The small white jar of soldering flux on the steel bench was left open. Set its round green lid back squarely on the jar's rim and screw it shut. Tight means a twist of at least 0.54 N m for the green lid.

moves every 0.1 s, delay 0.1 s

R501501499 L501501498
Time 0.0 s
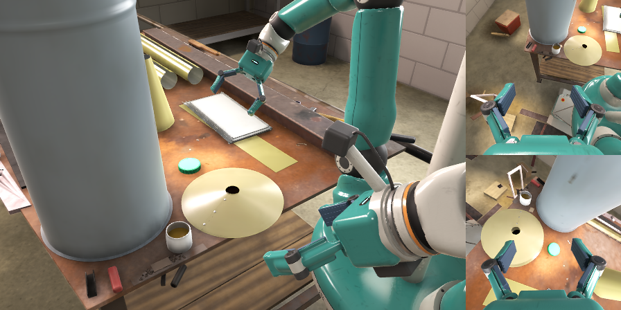C534 R500607463444564448418466546096e571538435 L521584330443566549568505573096e627543307

R498503494499502499500 L498507500502501500500
R494508485498505497500 L493515505504503501500
R489514476497508495500 L488524510506506503500
R485518469495510494500 L484531514508508503500
R482522464494512493500 L481536517510508504500
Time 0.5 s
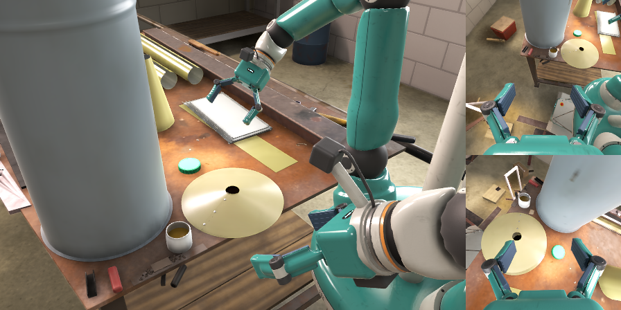C534 R495612455443566451421474556096e575538435 L516592335445560558573501568096e619542305

R480524460493513492500 L480539519511508504500
R481524458492514491500 L480540520512509505500
R482524459492514491500 L480540521511509505500
R483523459493514491500 L480540521511508506500
R484521459493514491500 L481540522511507506500
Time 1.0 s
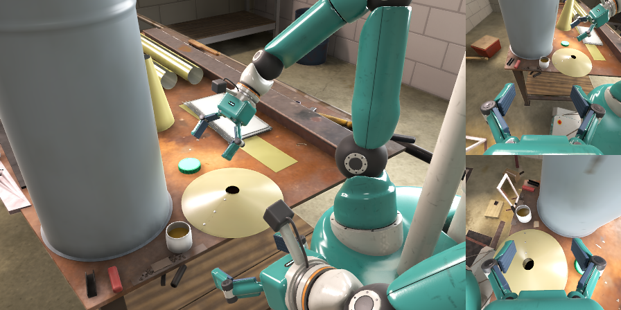C534 R485625434442569456435494576096e576540444 L505613347451541577583495555096e592547299

R485520459494514490500 L481540522511506507500
R487519460496515490500 L481540521511506507500
R488518460498516491500 L481540521512506508500
R488518460500516492500 L482539522512505508500
R489516464502515494500 L484537521511504507500
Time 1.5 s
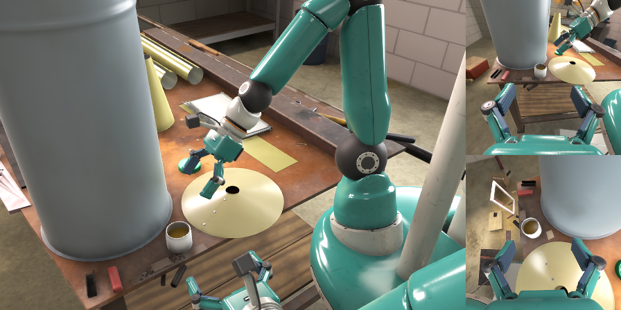C534 R478636414443576468459508591096e562542450 L494634359457518589590496544096e561566295

R491512470503514497500 L487533519509503507500
R493508476504511501500 L490527515508502506500
R494505482504508503500 L492521512506502505500
R496502488503506503500 L494516509504501504500
R497500491502504503500 L497511506503501503500
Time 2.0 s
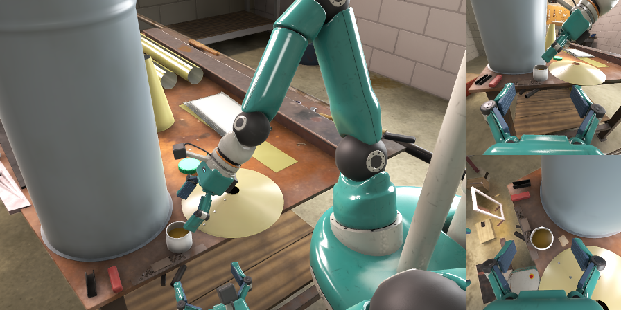C534 R474641403439577484477502597096e547544443 L488647367460502592592500540096e545584297

L499507503
hold
hold
hold
hold
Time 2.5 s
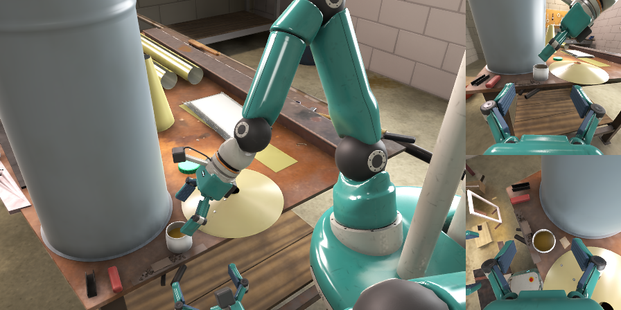C534 R474641402437577486479500598096e546544442 L487649368461500592592500539096e543587298

hold
R501499498
R502499497
L502501498
hold
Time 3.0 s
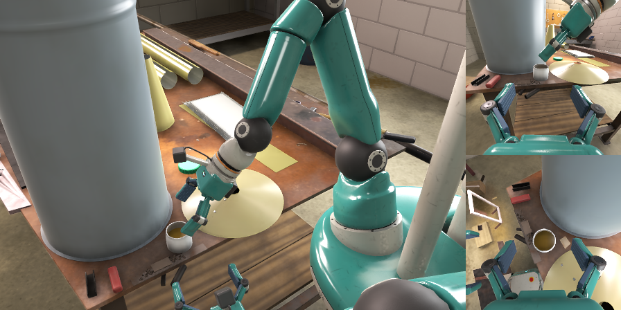C534 R474641402437577486478500598096e546544442 L487649368461500592592500539096e543586298

hold
hold
R497502497501501500479
R493507497
R491515496
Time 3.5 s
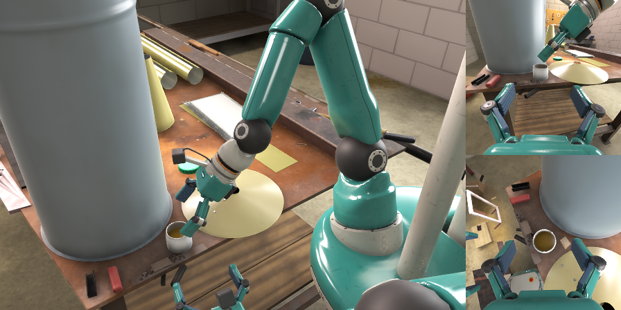C534 R473643401437577487479500598096e543544441 L488649368461500592592500539096e543586297

R492520497
R495518497
R497514498
R499510498
R500506498 L501500500
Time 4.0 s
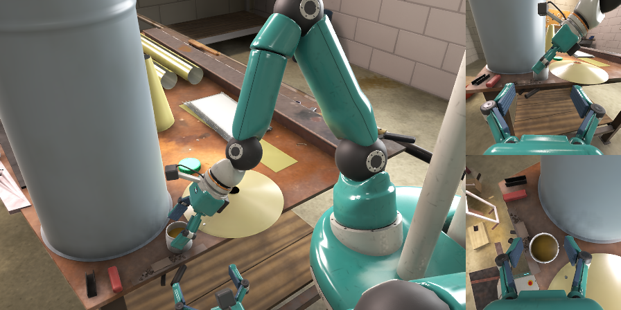C534 R470652401437577487479500598075e534548437 L488649368461500592592500539096e543586297

hold
hold
R501499498
hold
R501499498500500500460
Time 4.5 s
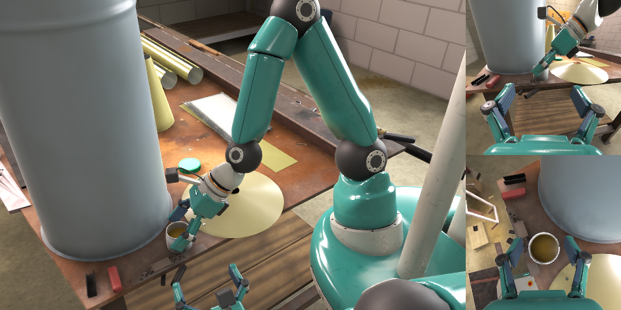C534 R470653401437577487479500598075e533548437 L487649368461500592592500539096e543586298

R501499498500500500460
R500499498500500500460
R500499498500500500460
R500499498500500501460
R501499498500500501460
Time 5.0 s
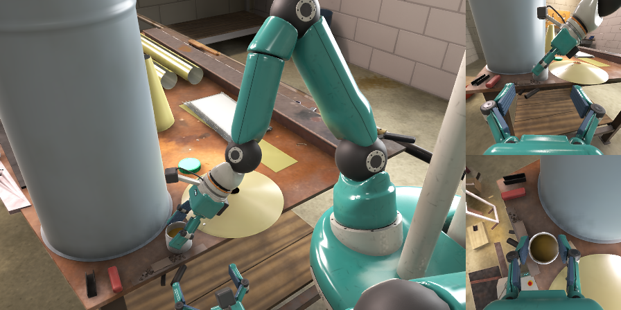C534 R470653401437577487479499598052e533548437 L487649368461500592592500539096e543586298

R501499498500500500490
R501500498500500500490
R501498498500500500490
R504490496
R507480493 L501501500
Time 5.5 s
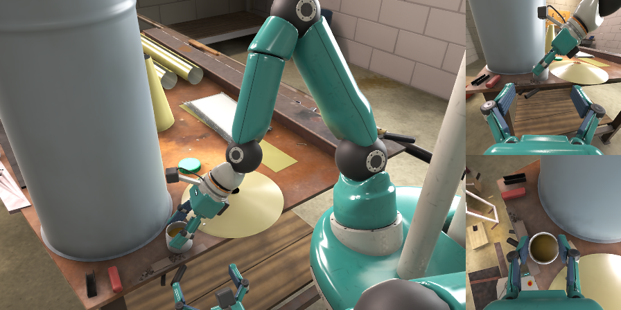C534 R470651401437577487479499598052e535547437 L487649368461500592592500539096e543586298

R514474485 L499500505
R519474478 L496500512
R518481471 L493501518
R514489467 L491501522
R509496469 L491500521
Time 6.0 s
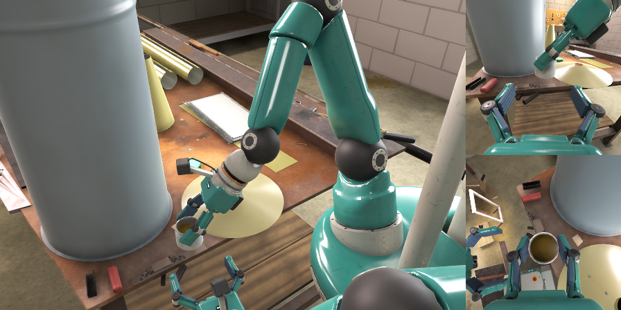C534 R478641390437577488479499598052e543544435 L484649376461500592592500539096e540587303

R506499474 L493500518
R504499482 L496500513
R504500488 L498501508501499500500
R503500493 L499500503
hold
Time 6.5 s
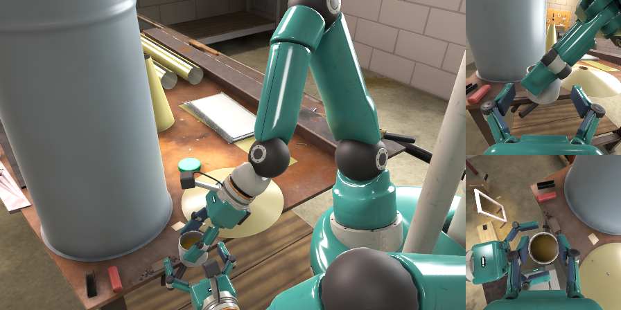C534 R481640381437577487479499598052e540544429 L481649382460499592592500540096e538588309

hold
hold
L501501499500500500460
L501501499500500500460
L501501499500500500460
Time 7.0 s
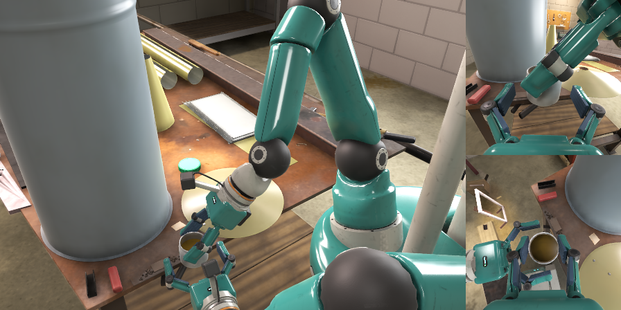C534 R480640381437577487479499598052e540544429 L481649382460500592592500540096e538588309

hold
L502500499500500501460
L502500499500500501460
L501500499500500500460
L501501499500500500460
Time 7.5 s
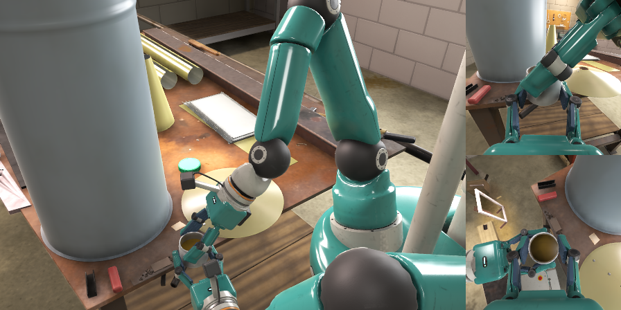C534 R481640381437577487479499598052e540544430 L481649382460499592592500540054e538587309

L501501499500500500490
L501501500500500500490
L501501500500500500490
hold
R501499498
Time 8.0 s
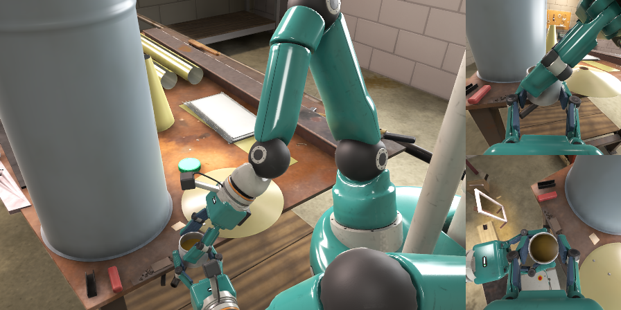C534 R480641381437577487479499598052e540544429 L481649382460499592592500540053e538588309

hold
hold
hold
hold
R501499498500500500526
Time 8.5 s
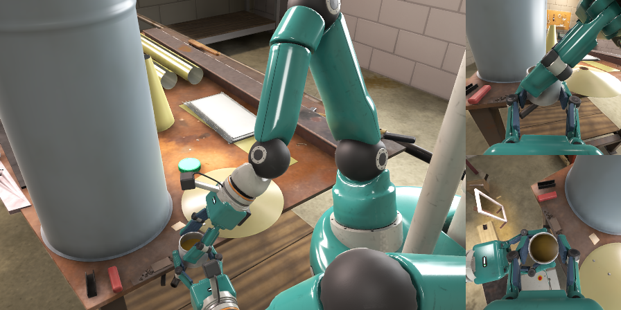C534 R480641381437577487479499598052e540544429 L481649382460499592592500540053e538588309

hold
hold
hold
hold
hold
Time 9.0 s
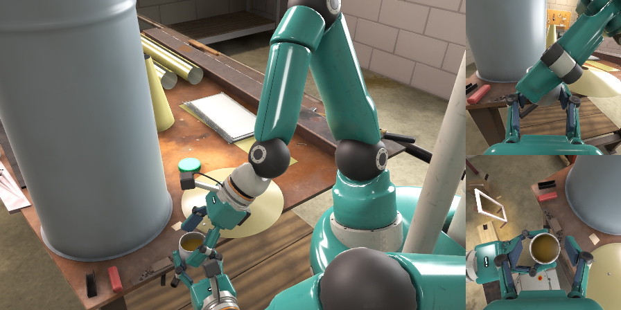C534 R480640381437577487479499598078e541544429 L481649382460500592592500540053e538588309

R503498499500498500500
R507493500500494498500
R511488501500490497500
R512484500499487498500
R509482500498485500500
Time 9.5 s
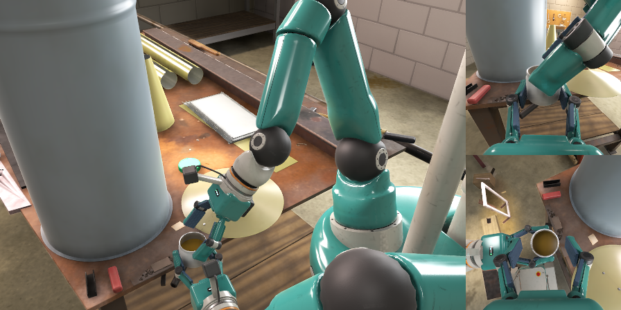C534 R484636382442579479466500594078e547542437 L481649382460499592592500540053e538588309

R504483502497484502500 L501500499
R498485505496483504500
R493487508496483506500
R491492513497483507500
R490497519499484508500
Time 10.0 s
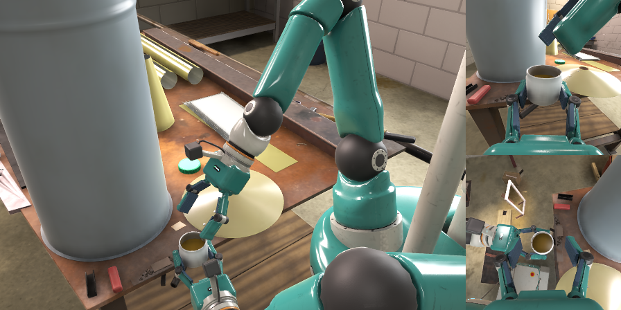C534 R482628386446572457439502579078e556542447 L481649382460499592592500540053e538588309

R492502526502484507500
R497509531505483504500
R502515536507483501500
R504517539509484498500
R504517542511485497500
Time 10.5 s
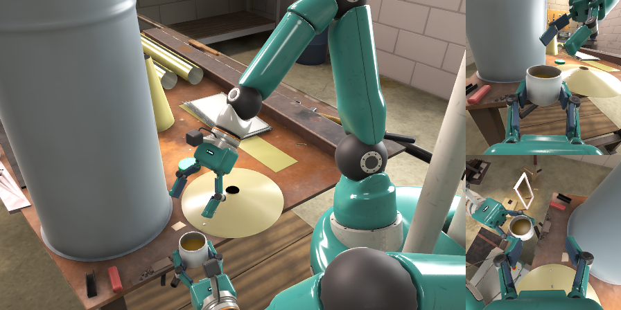C534 R480633404456573447418492557078e558543449 L481649382460499592592500540053e538587309

R506518544512486496500
R505516545513487496500
R503514545514487496500
R501511545514487497500
R499509545514487497500
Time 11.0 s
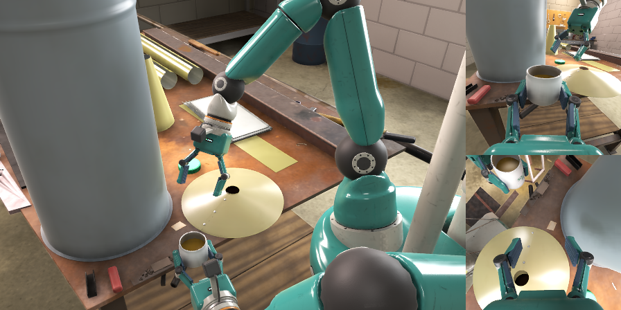C534 R482641429474586457406488532078e554544451 L481649382460499592592500540053e538587309

R496507544514487498500
R493505542514487498500
R491504540513487498500
R489504538513487498500
R487505536513487498500
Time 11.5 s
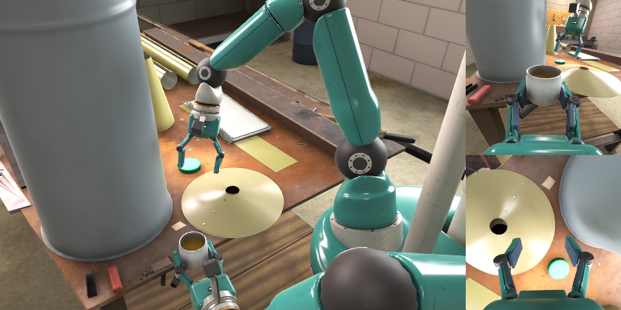C534 R478644452486595473401487506078e547547453 L481649382460500592592500540053e538587309

R485506534514487497500
R486508531513488496500
R488509527512490496500
R491509521510492496500
R493507516508494497500
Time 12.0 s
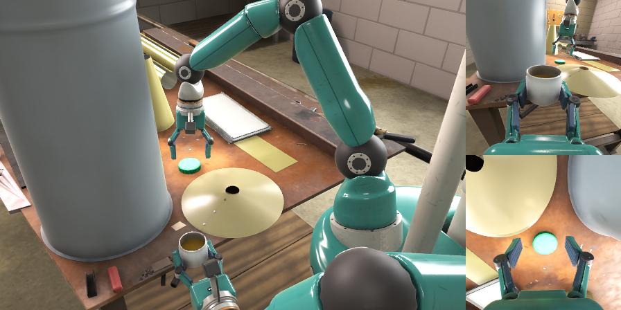C534 R471648469497600493401496484078e536553456 L481649382460500592592500540053e538587309

R495506512506495497500
R497505508505497498500
R499503504
hold
hold
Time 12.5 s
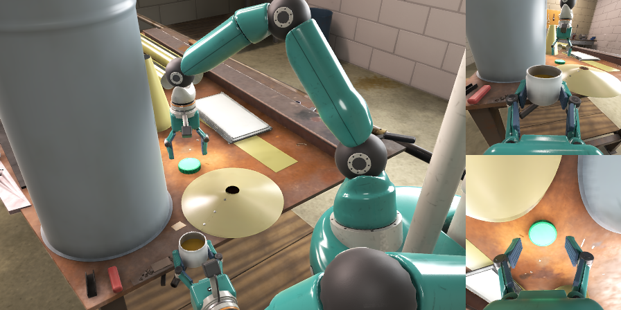C534 R469650474500600499402500479078e533555457 L481649382460499592592500540053e538587309

hold
hold
hold
R502500498
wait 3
R502505499
R502510499501499500500
R502515499
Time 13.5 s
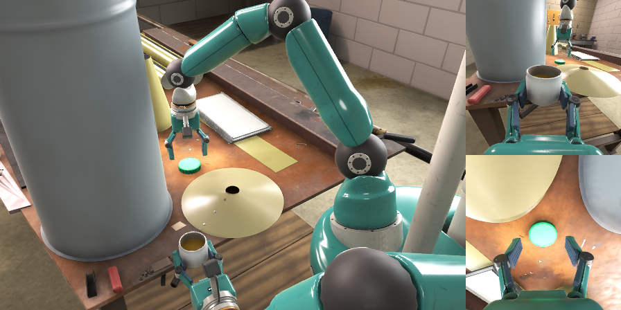C534 R470652473500600500402500478078e532555457 L481649382460499592592500540053e538588309

R502517499
R502516499
R502512499
R501508499
R502505499
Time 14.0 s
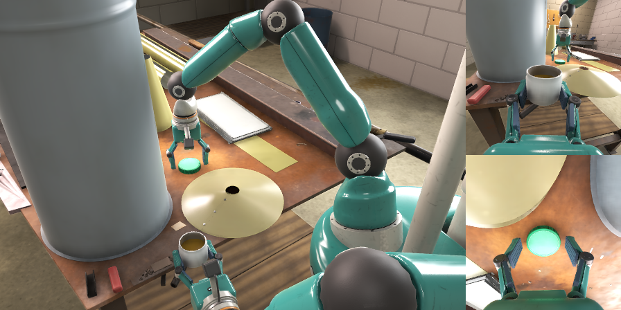C534 R470659474500600500402500478078e529558458 L481649382460499592592500540053e538587309

hold
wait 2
R501500499500500500460
R501500499500500500460
R501500498500500500460
R501500498500500500460
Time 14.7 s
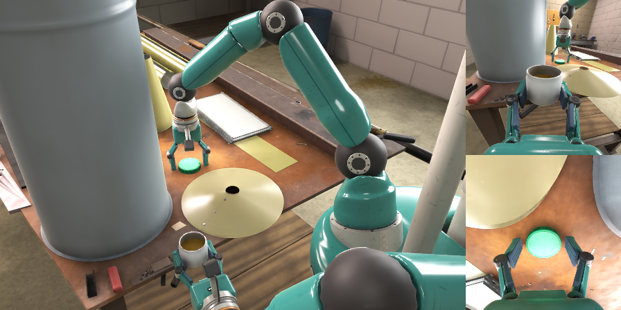C534 R470659474500600500402500478072e529558458 L481649382460499592592500540053e538588309

R501500499500500500460
R501500499500500500490
R502500499500500500490
R502501498500500500490
R501497500500498500500
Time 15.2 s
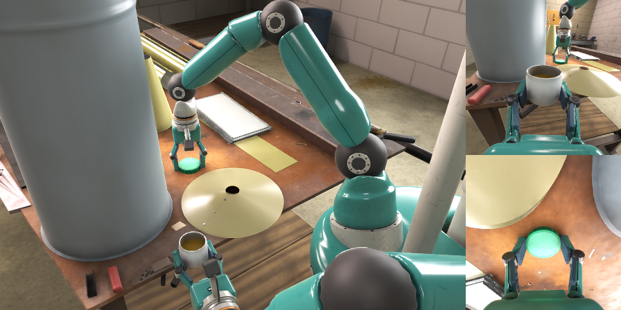C534 R470659474500600500402500478061e529558458 L481649382460499592592500540053e538588309

R500490501500495500500
R501483500500491501500
R503479495500487501500
R506478487500484500500
R509479479500482499500
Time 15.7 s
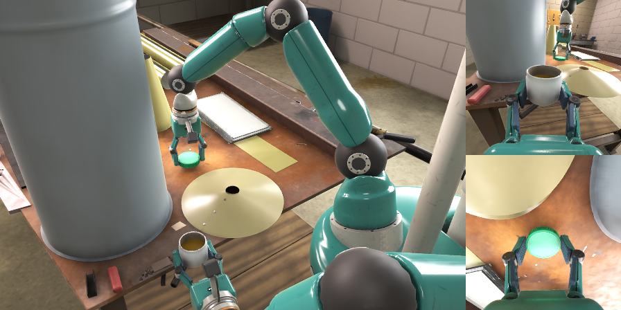C534 R470652473499600500407500463061e534554456 L481649382460499592592500540053e538588309

R512482471500481500500
R513484465500481500500
R514486460500482500500
R514488457500482500500
R514490455500481499500
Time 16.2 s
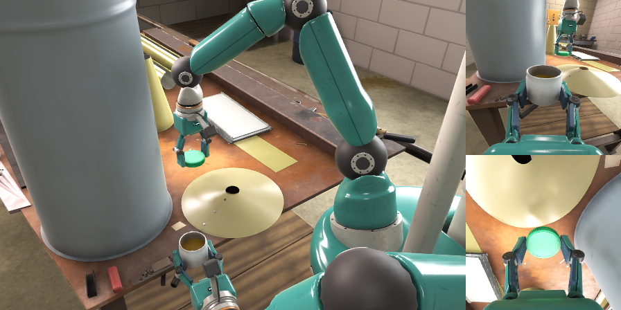C534 R476643456499600500425500434061e542548451 L481649382460499592592500540053e538588309

R513491453500481499500
R511492452499482500500
R509492452499482500500
R507492452499481500500
R505492451499481499500
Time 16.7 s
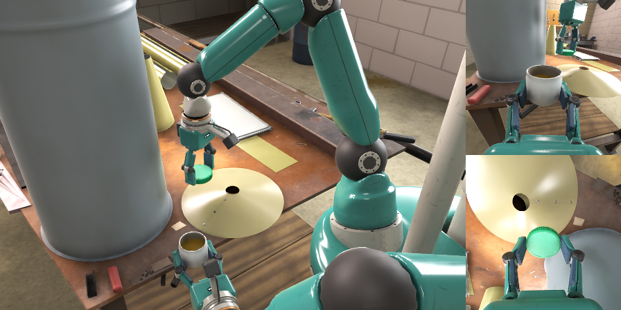C534 R482638432499600501452500412061e545545446 L481649382460499592592500540053e538588309

R503492450499482499500
R501492448499482500500
R500493447500481500500
R499494446500481500500
R499496448499483499500
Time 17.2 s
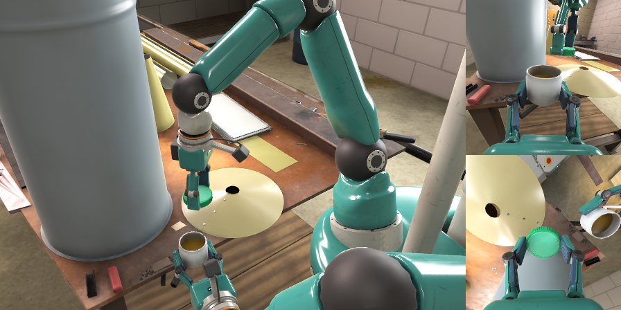C534 R483633405500600501486501401061e538546436 L481649382460499592592500540053e538587309

R499499454499485499500
R499501462499487500500
R500503470499490500500
R501503479499493500500
R501503486499495500500
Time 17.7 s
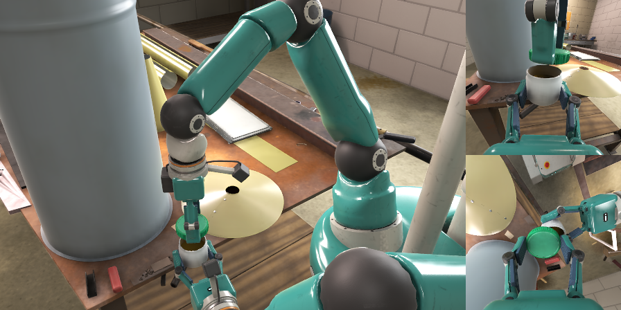C534 R482633385501600500510500400061e532548426 L481649382460499592592500540053e538587309

R501502492
R501501495500499500500
R501500497500499501500
hold
hold
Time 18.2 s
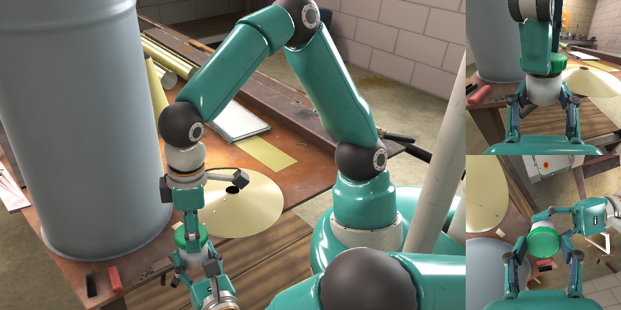C534 R482633381500600500514500401061e531548425 L481649382460499592592500540053e538587309

hold
hold
hold
R501501500
hold
hold
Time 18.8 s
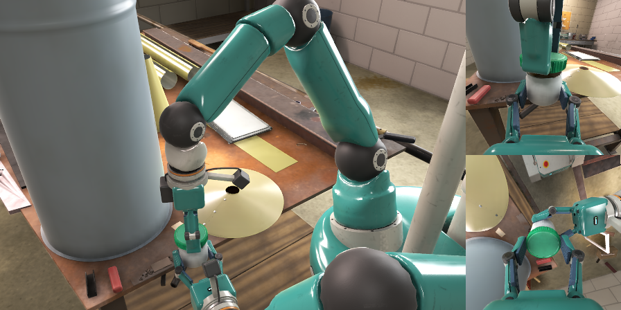C534 R482634382500600500514500401061e531548425 L481649382460499592592500540053e538587309

hold
R502504500500492500500
R503507500500485500500
R503508500500482500500
R501506499500479500500
R501504499500468500500
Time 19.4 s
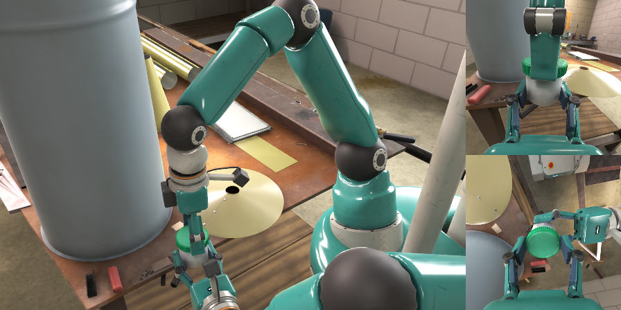C534 R482636382500600499535500406061e531548425 L481649382460500592592500540053e538587309

R501502500501457500500
R501501500501451501500
R500500500500449501500
R500500500500449500500
R499500500500450500500
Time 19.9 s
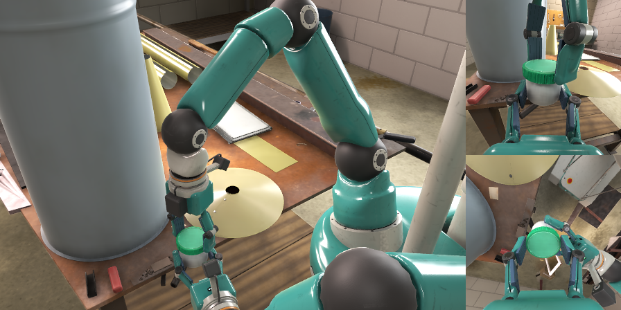C534 R482637383499600500592500462061e530548425 L481649382460499592592500540053e538587309

R499501499500450500500
R500501498500449501500
R501500498500449501500
R501500498500450501500
R501500498501450500500
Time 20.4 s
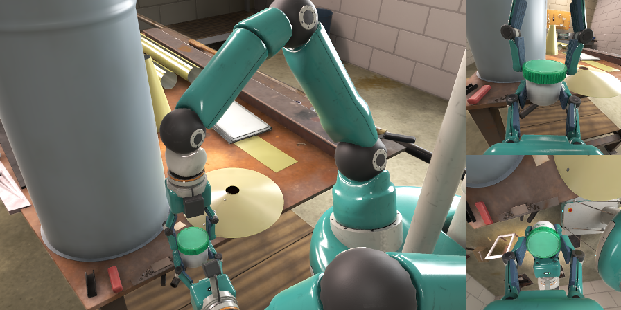C534 R481637382499600499586501551061e530548425 L481649382460499592592500540053e538587309

R501501499501449500500
R501501499500449500500
R501501500500449500500
R501500499500450500500
R501501499500451500500
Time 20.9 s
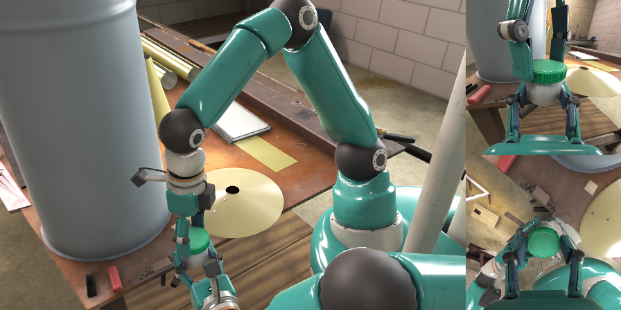C534 R481637382499600499510501600061e530549425 L481649382460500592592500540053e538587309

R501501498500460500500
R501501498500471500500
R502502498500484501500
R502504499
R501504499501499500500
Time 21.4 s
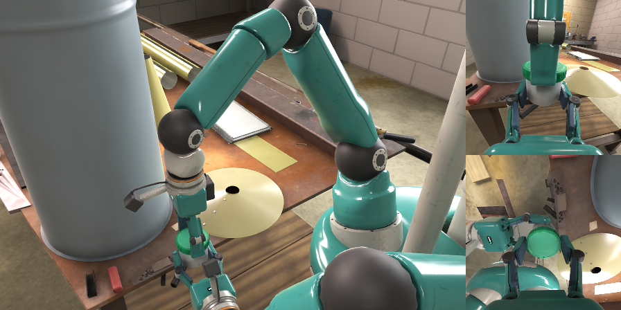C534 R481637382499600498457501590061e530549424 L481649382460500592592500540054e538587309

hold
hold
hold
R502501500500512500500
R501501500500525500500
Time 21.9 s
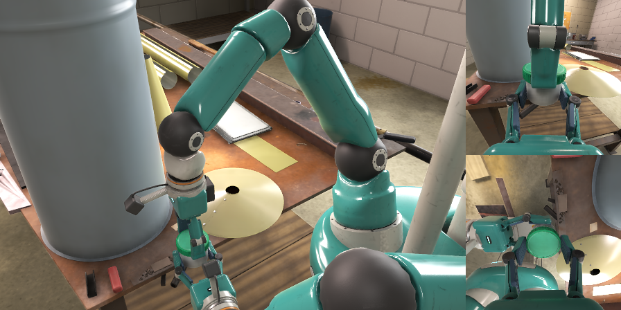C534 R481638382500600499458501591061e529549424 L481649382460499592592500540053e538588309

R501501500500539500500
R501502500500549499500
R502502500500554499500
R502502500500555499500
R502501500500555500500
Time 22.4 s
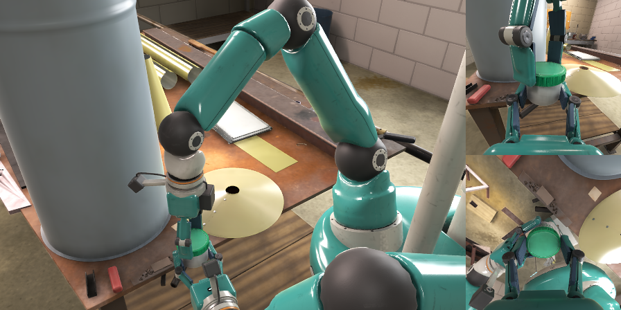C534 R481638382500600499537501593061e529549424 L481649382460500592592500540053e538587309

R502501500500555500500
R502502500500555499500
R503502500500555499500
R503502499500555499500
R503501499500555500500
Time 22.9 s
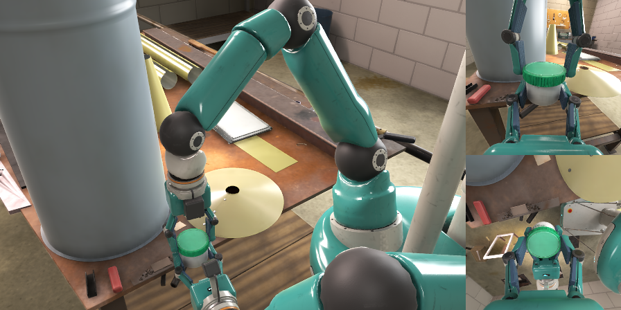C534 R481638383500600500598500517061e530549425 L481649382460500592592500540053e538587309

R502501498500555500500
R502502498499555500500
R502502498499555500500
R502501498499555500500
R502501498499555500500
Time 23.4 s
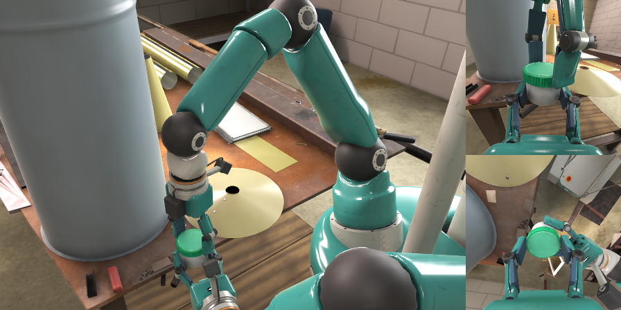C534 R482638382500600500567500426061e530549424 L481649382460500592592501540053e538587309

R501502498499555500500
R501502498500555500500
R501501498500555500500
R500501498500555500500
R500502498499554500500
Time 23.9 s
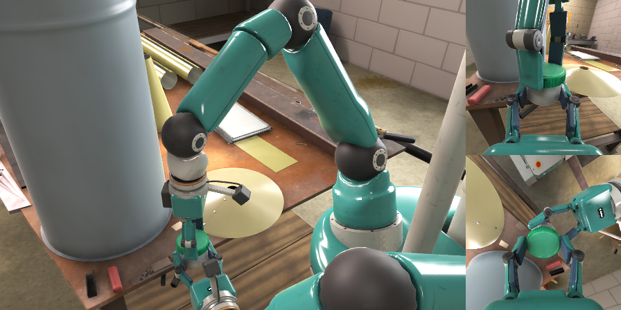C534 R482638382500600500472500404061e530549424 L481649382460500592592501540053e538588309

R500502498499547500500
R500501499500538500500
R501501499500529500500
R501501499500522501500
R501501499500516501500
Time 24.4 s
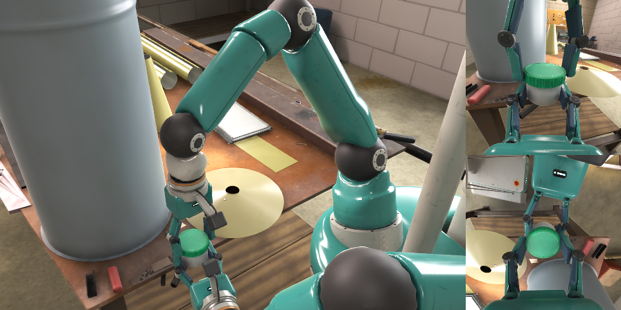C534 R482639381500600499415500447061e529549424 L481649382460500592592500540053e538587309

R501501499500512500500
R501501499500509500500
R500501499500507500500
R500501499500506501500
hold
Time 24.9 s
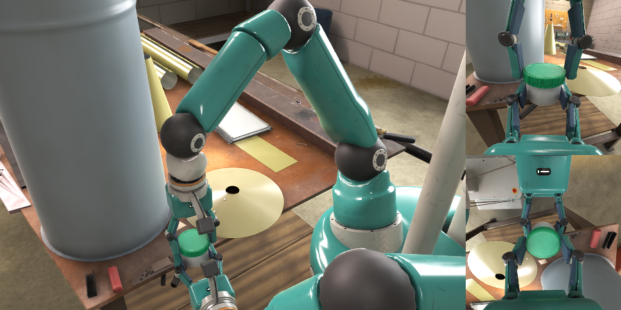C534 R482639381501600499408500460061e529549424 L481649382463500593593500537053e538588309

hold
L501500498500496500528
hold
hold
L501500499
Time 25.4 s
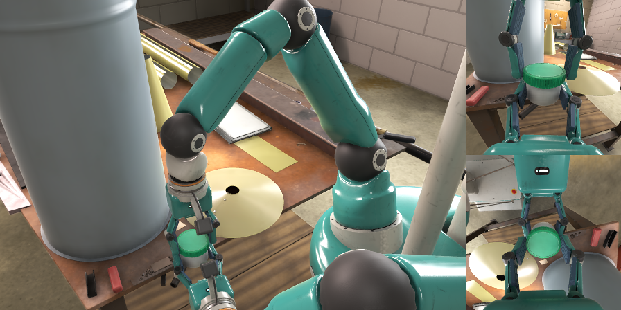C534 R482639381500600499407499464061e529549424 L481649382462500592592500538064e538588308

hold
hold
R501500501 L502501498
R499501510 L505501490
R495502520 L508500481
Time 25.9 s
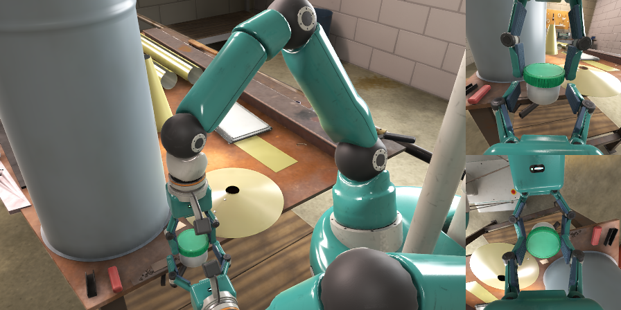C534 R481639383500600499407499463061e530549425 L482649381460500592592500540082e539587307

R490504530 L511500471
R486507535501500500500 L514501466
R484512531 L515501464
R483515523 L513501467
R488517514 L511501472
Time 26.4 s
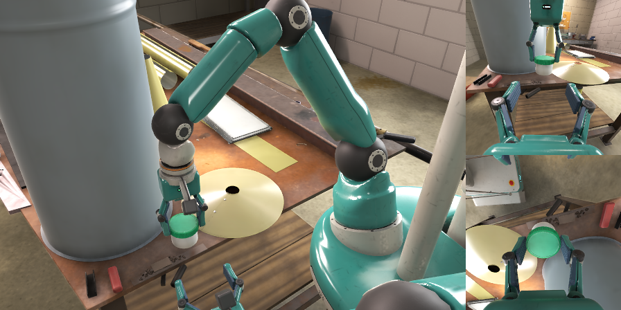C534 R473644399500600499407500463061e527551431 L489649364460500592592500540082e545586295

R493517507 L509501478
R498513502 L507500484
R500510499 L505500489
R501507498 L503500495
R502505499
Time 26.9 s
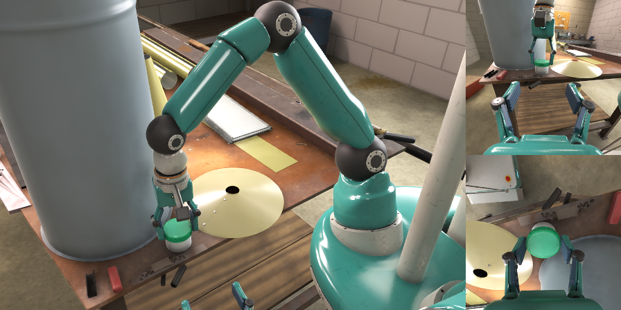C534 R471650401500600500407500463061e524553431 L491649356460500592592500540082e548586289

hold
L501501499
R501502499
hold
R501500499
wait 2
R502500499
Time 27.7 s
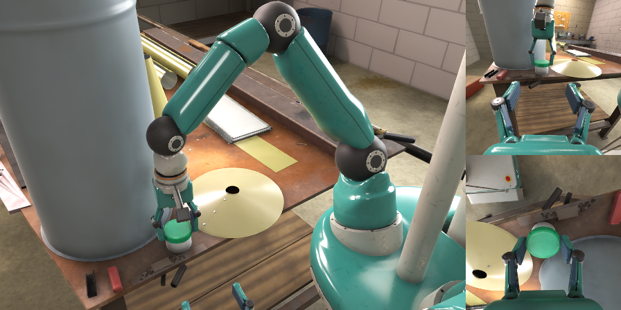C534 R471650401500600500407500463061e524553431 L492649356460500592592500540082e548586289

R502500499500500500513
hold
hold
hold
hold
hold
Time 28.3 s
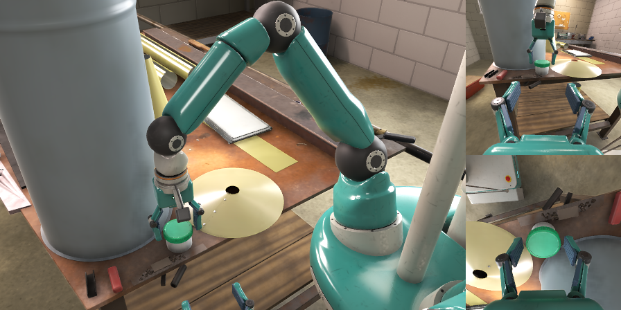C534 R471650401500600500407500463074e524553431 L492649356460500592592500540082e548586289

hold
R502495499
R502487498
R506477495
R510471493
R515471491
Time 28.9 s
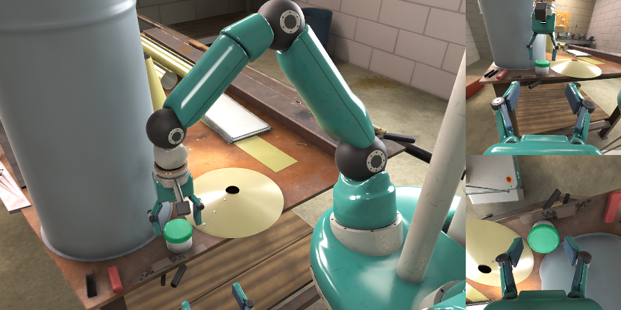C534 R473643400500600500407500463074e528550432 L491649356460500592592500540082e548586289

R518475489
R517481489
R515487491
R512492493
R509494495
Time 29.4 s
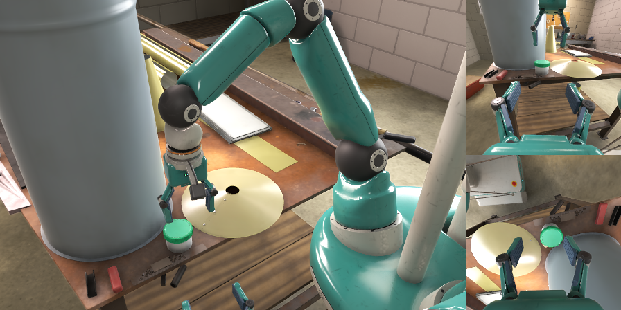C534 R480632396500600500407499463074e535546433 L492649356460500592592500540082e548586289

R506497496
hold
hold
hold
hold
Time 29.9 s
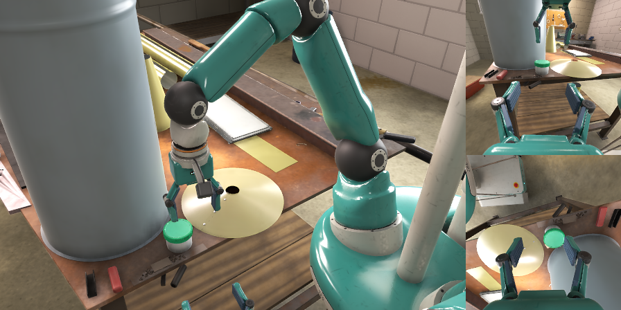C534 R482631395500600500407500463074e536546433 L492649356460500592592500540082e548586289

hold
hold
hold
hold
hold
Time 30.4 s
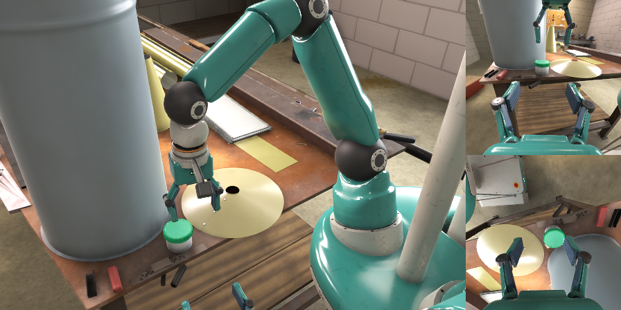C534 R482631395500600500407500463074e536546433 L492649356460500592592500540082e548586289

done
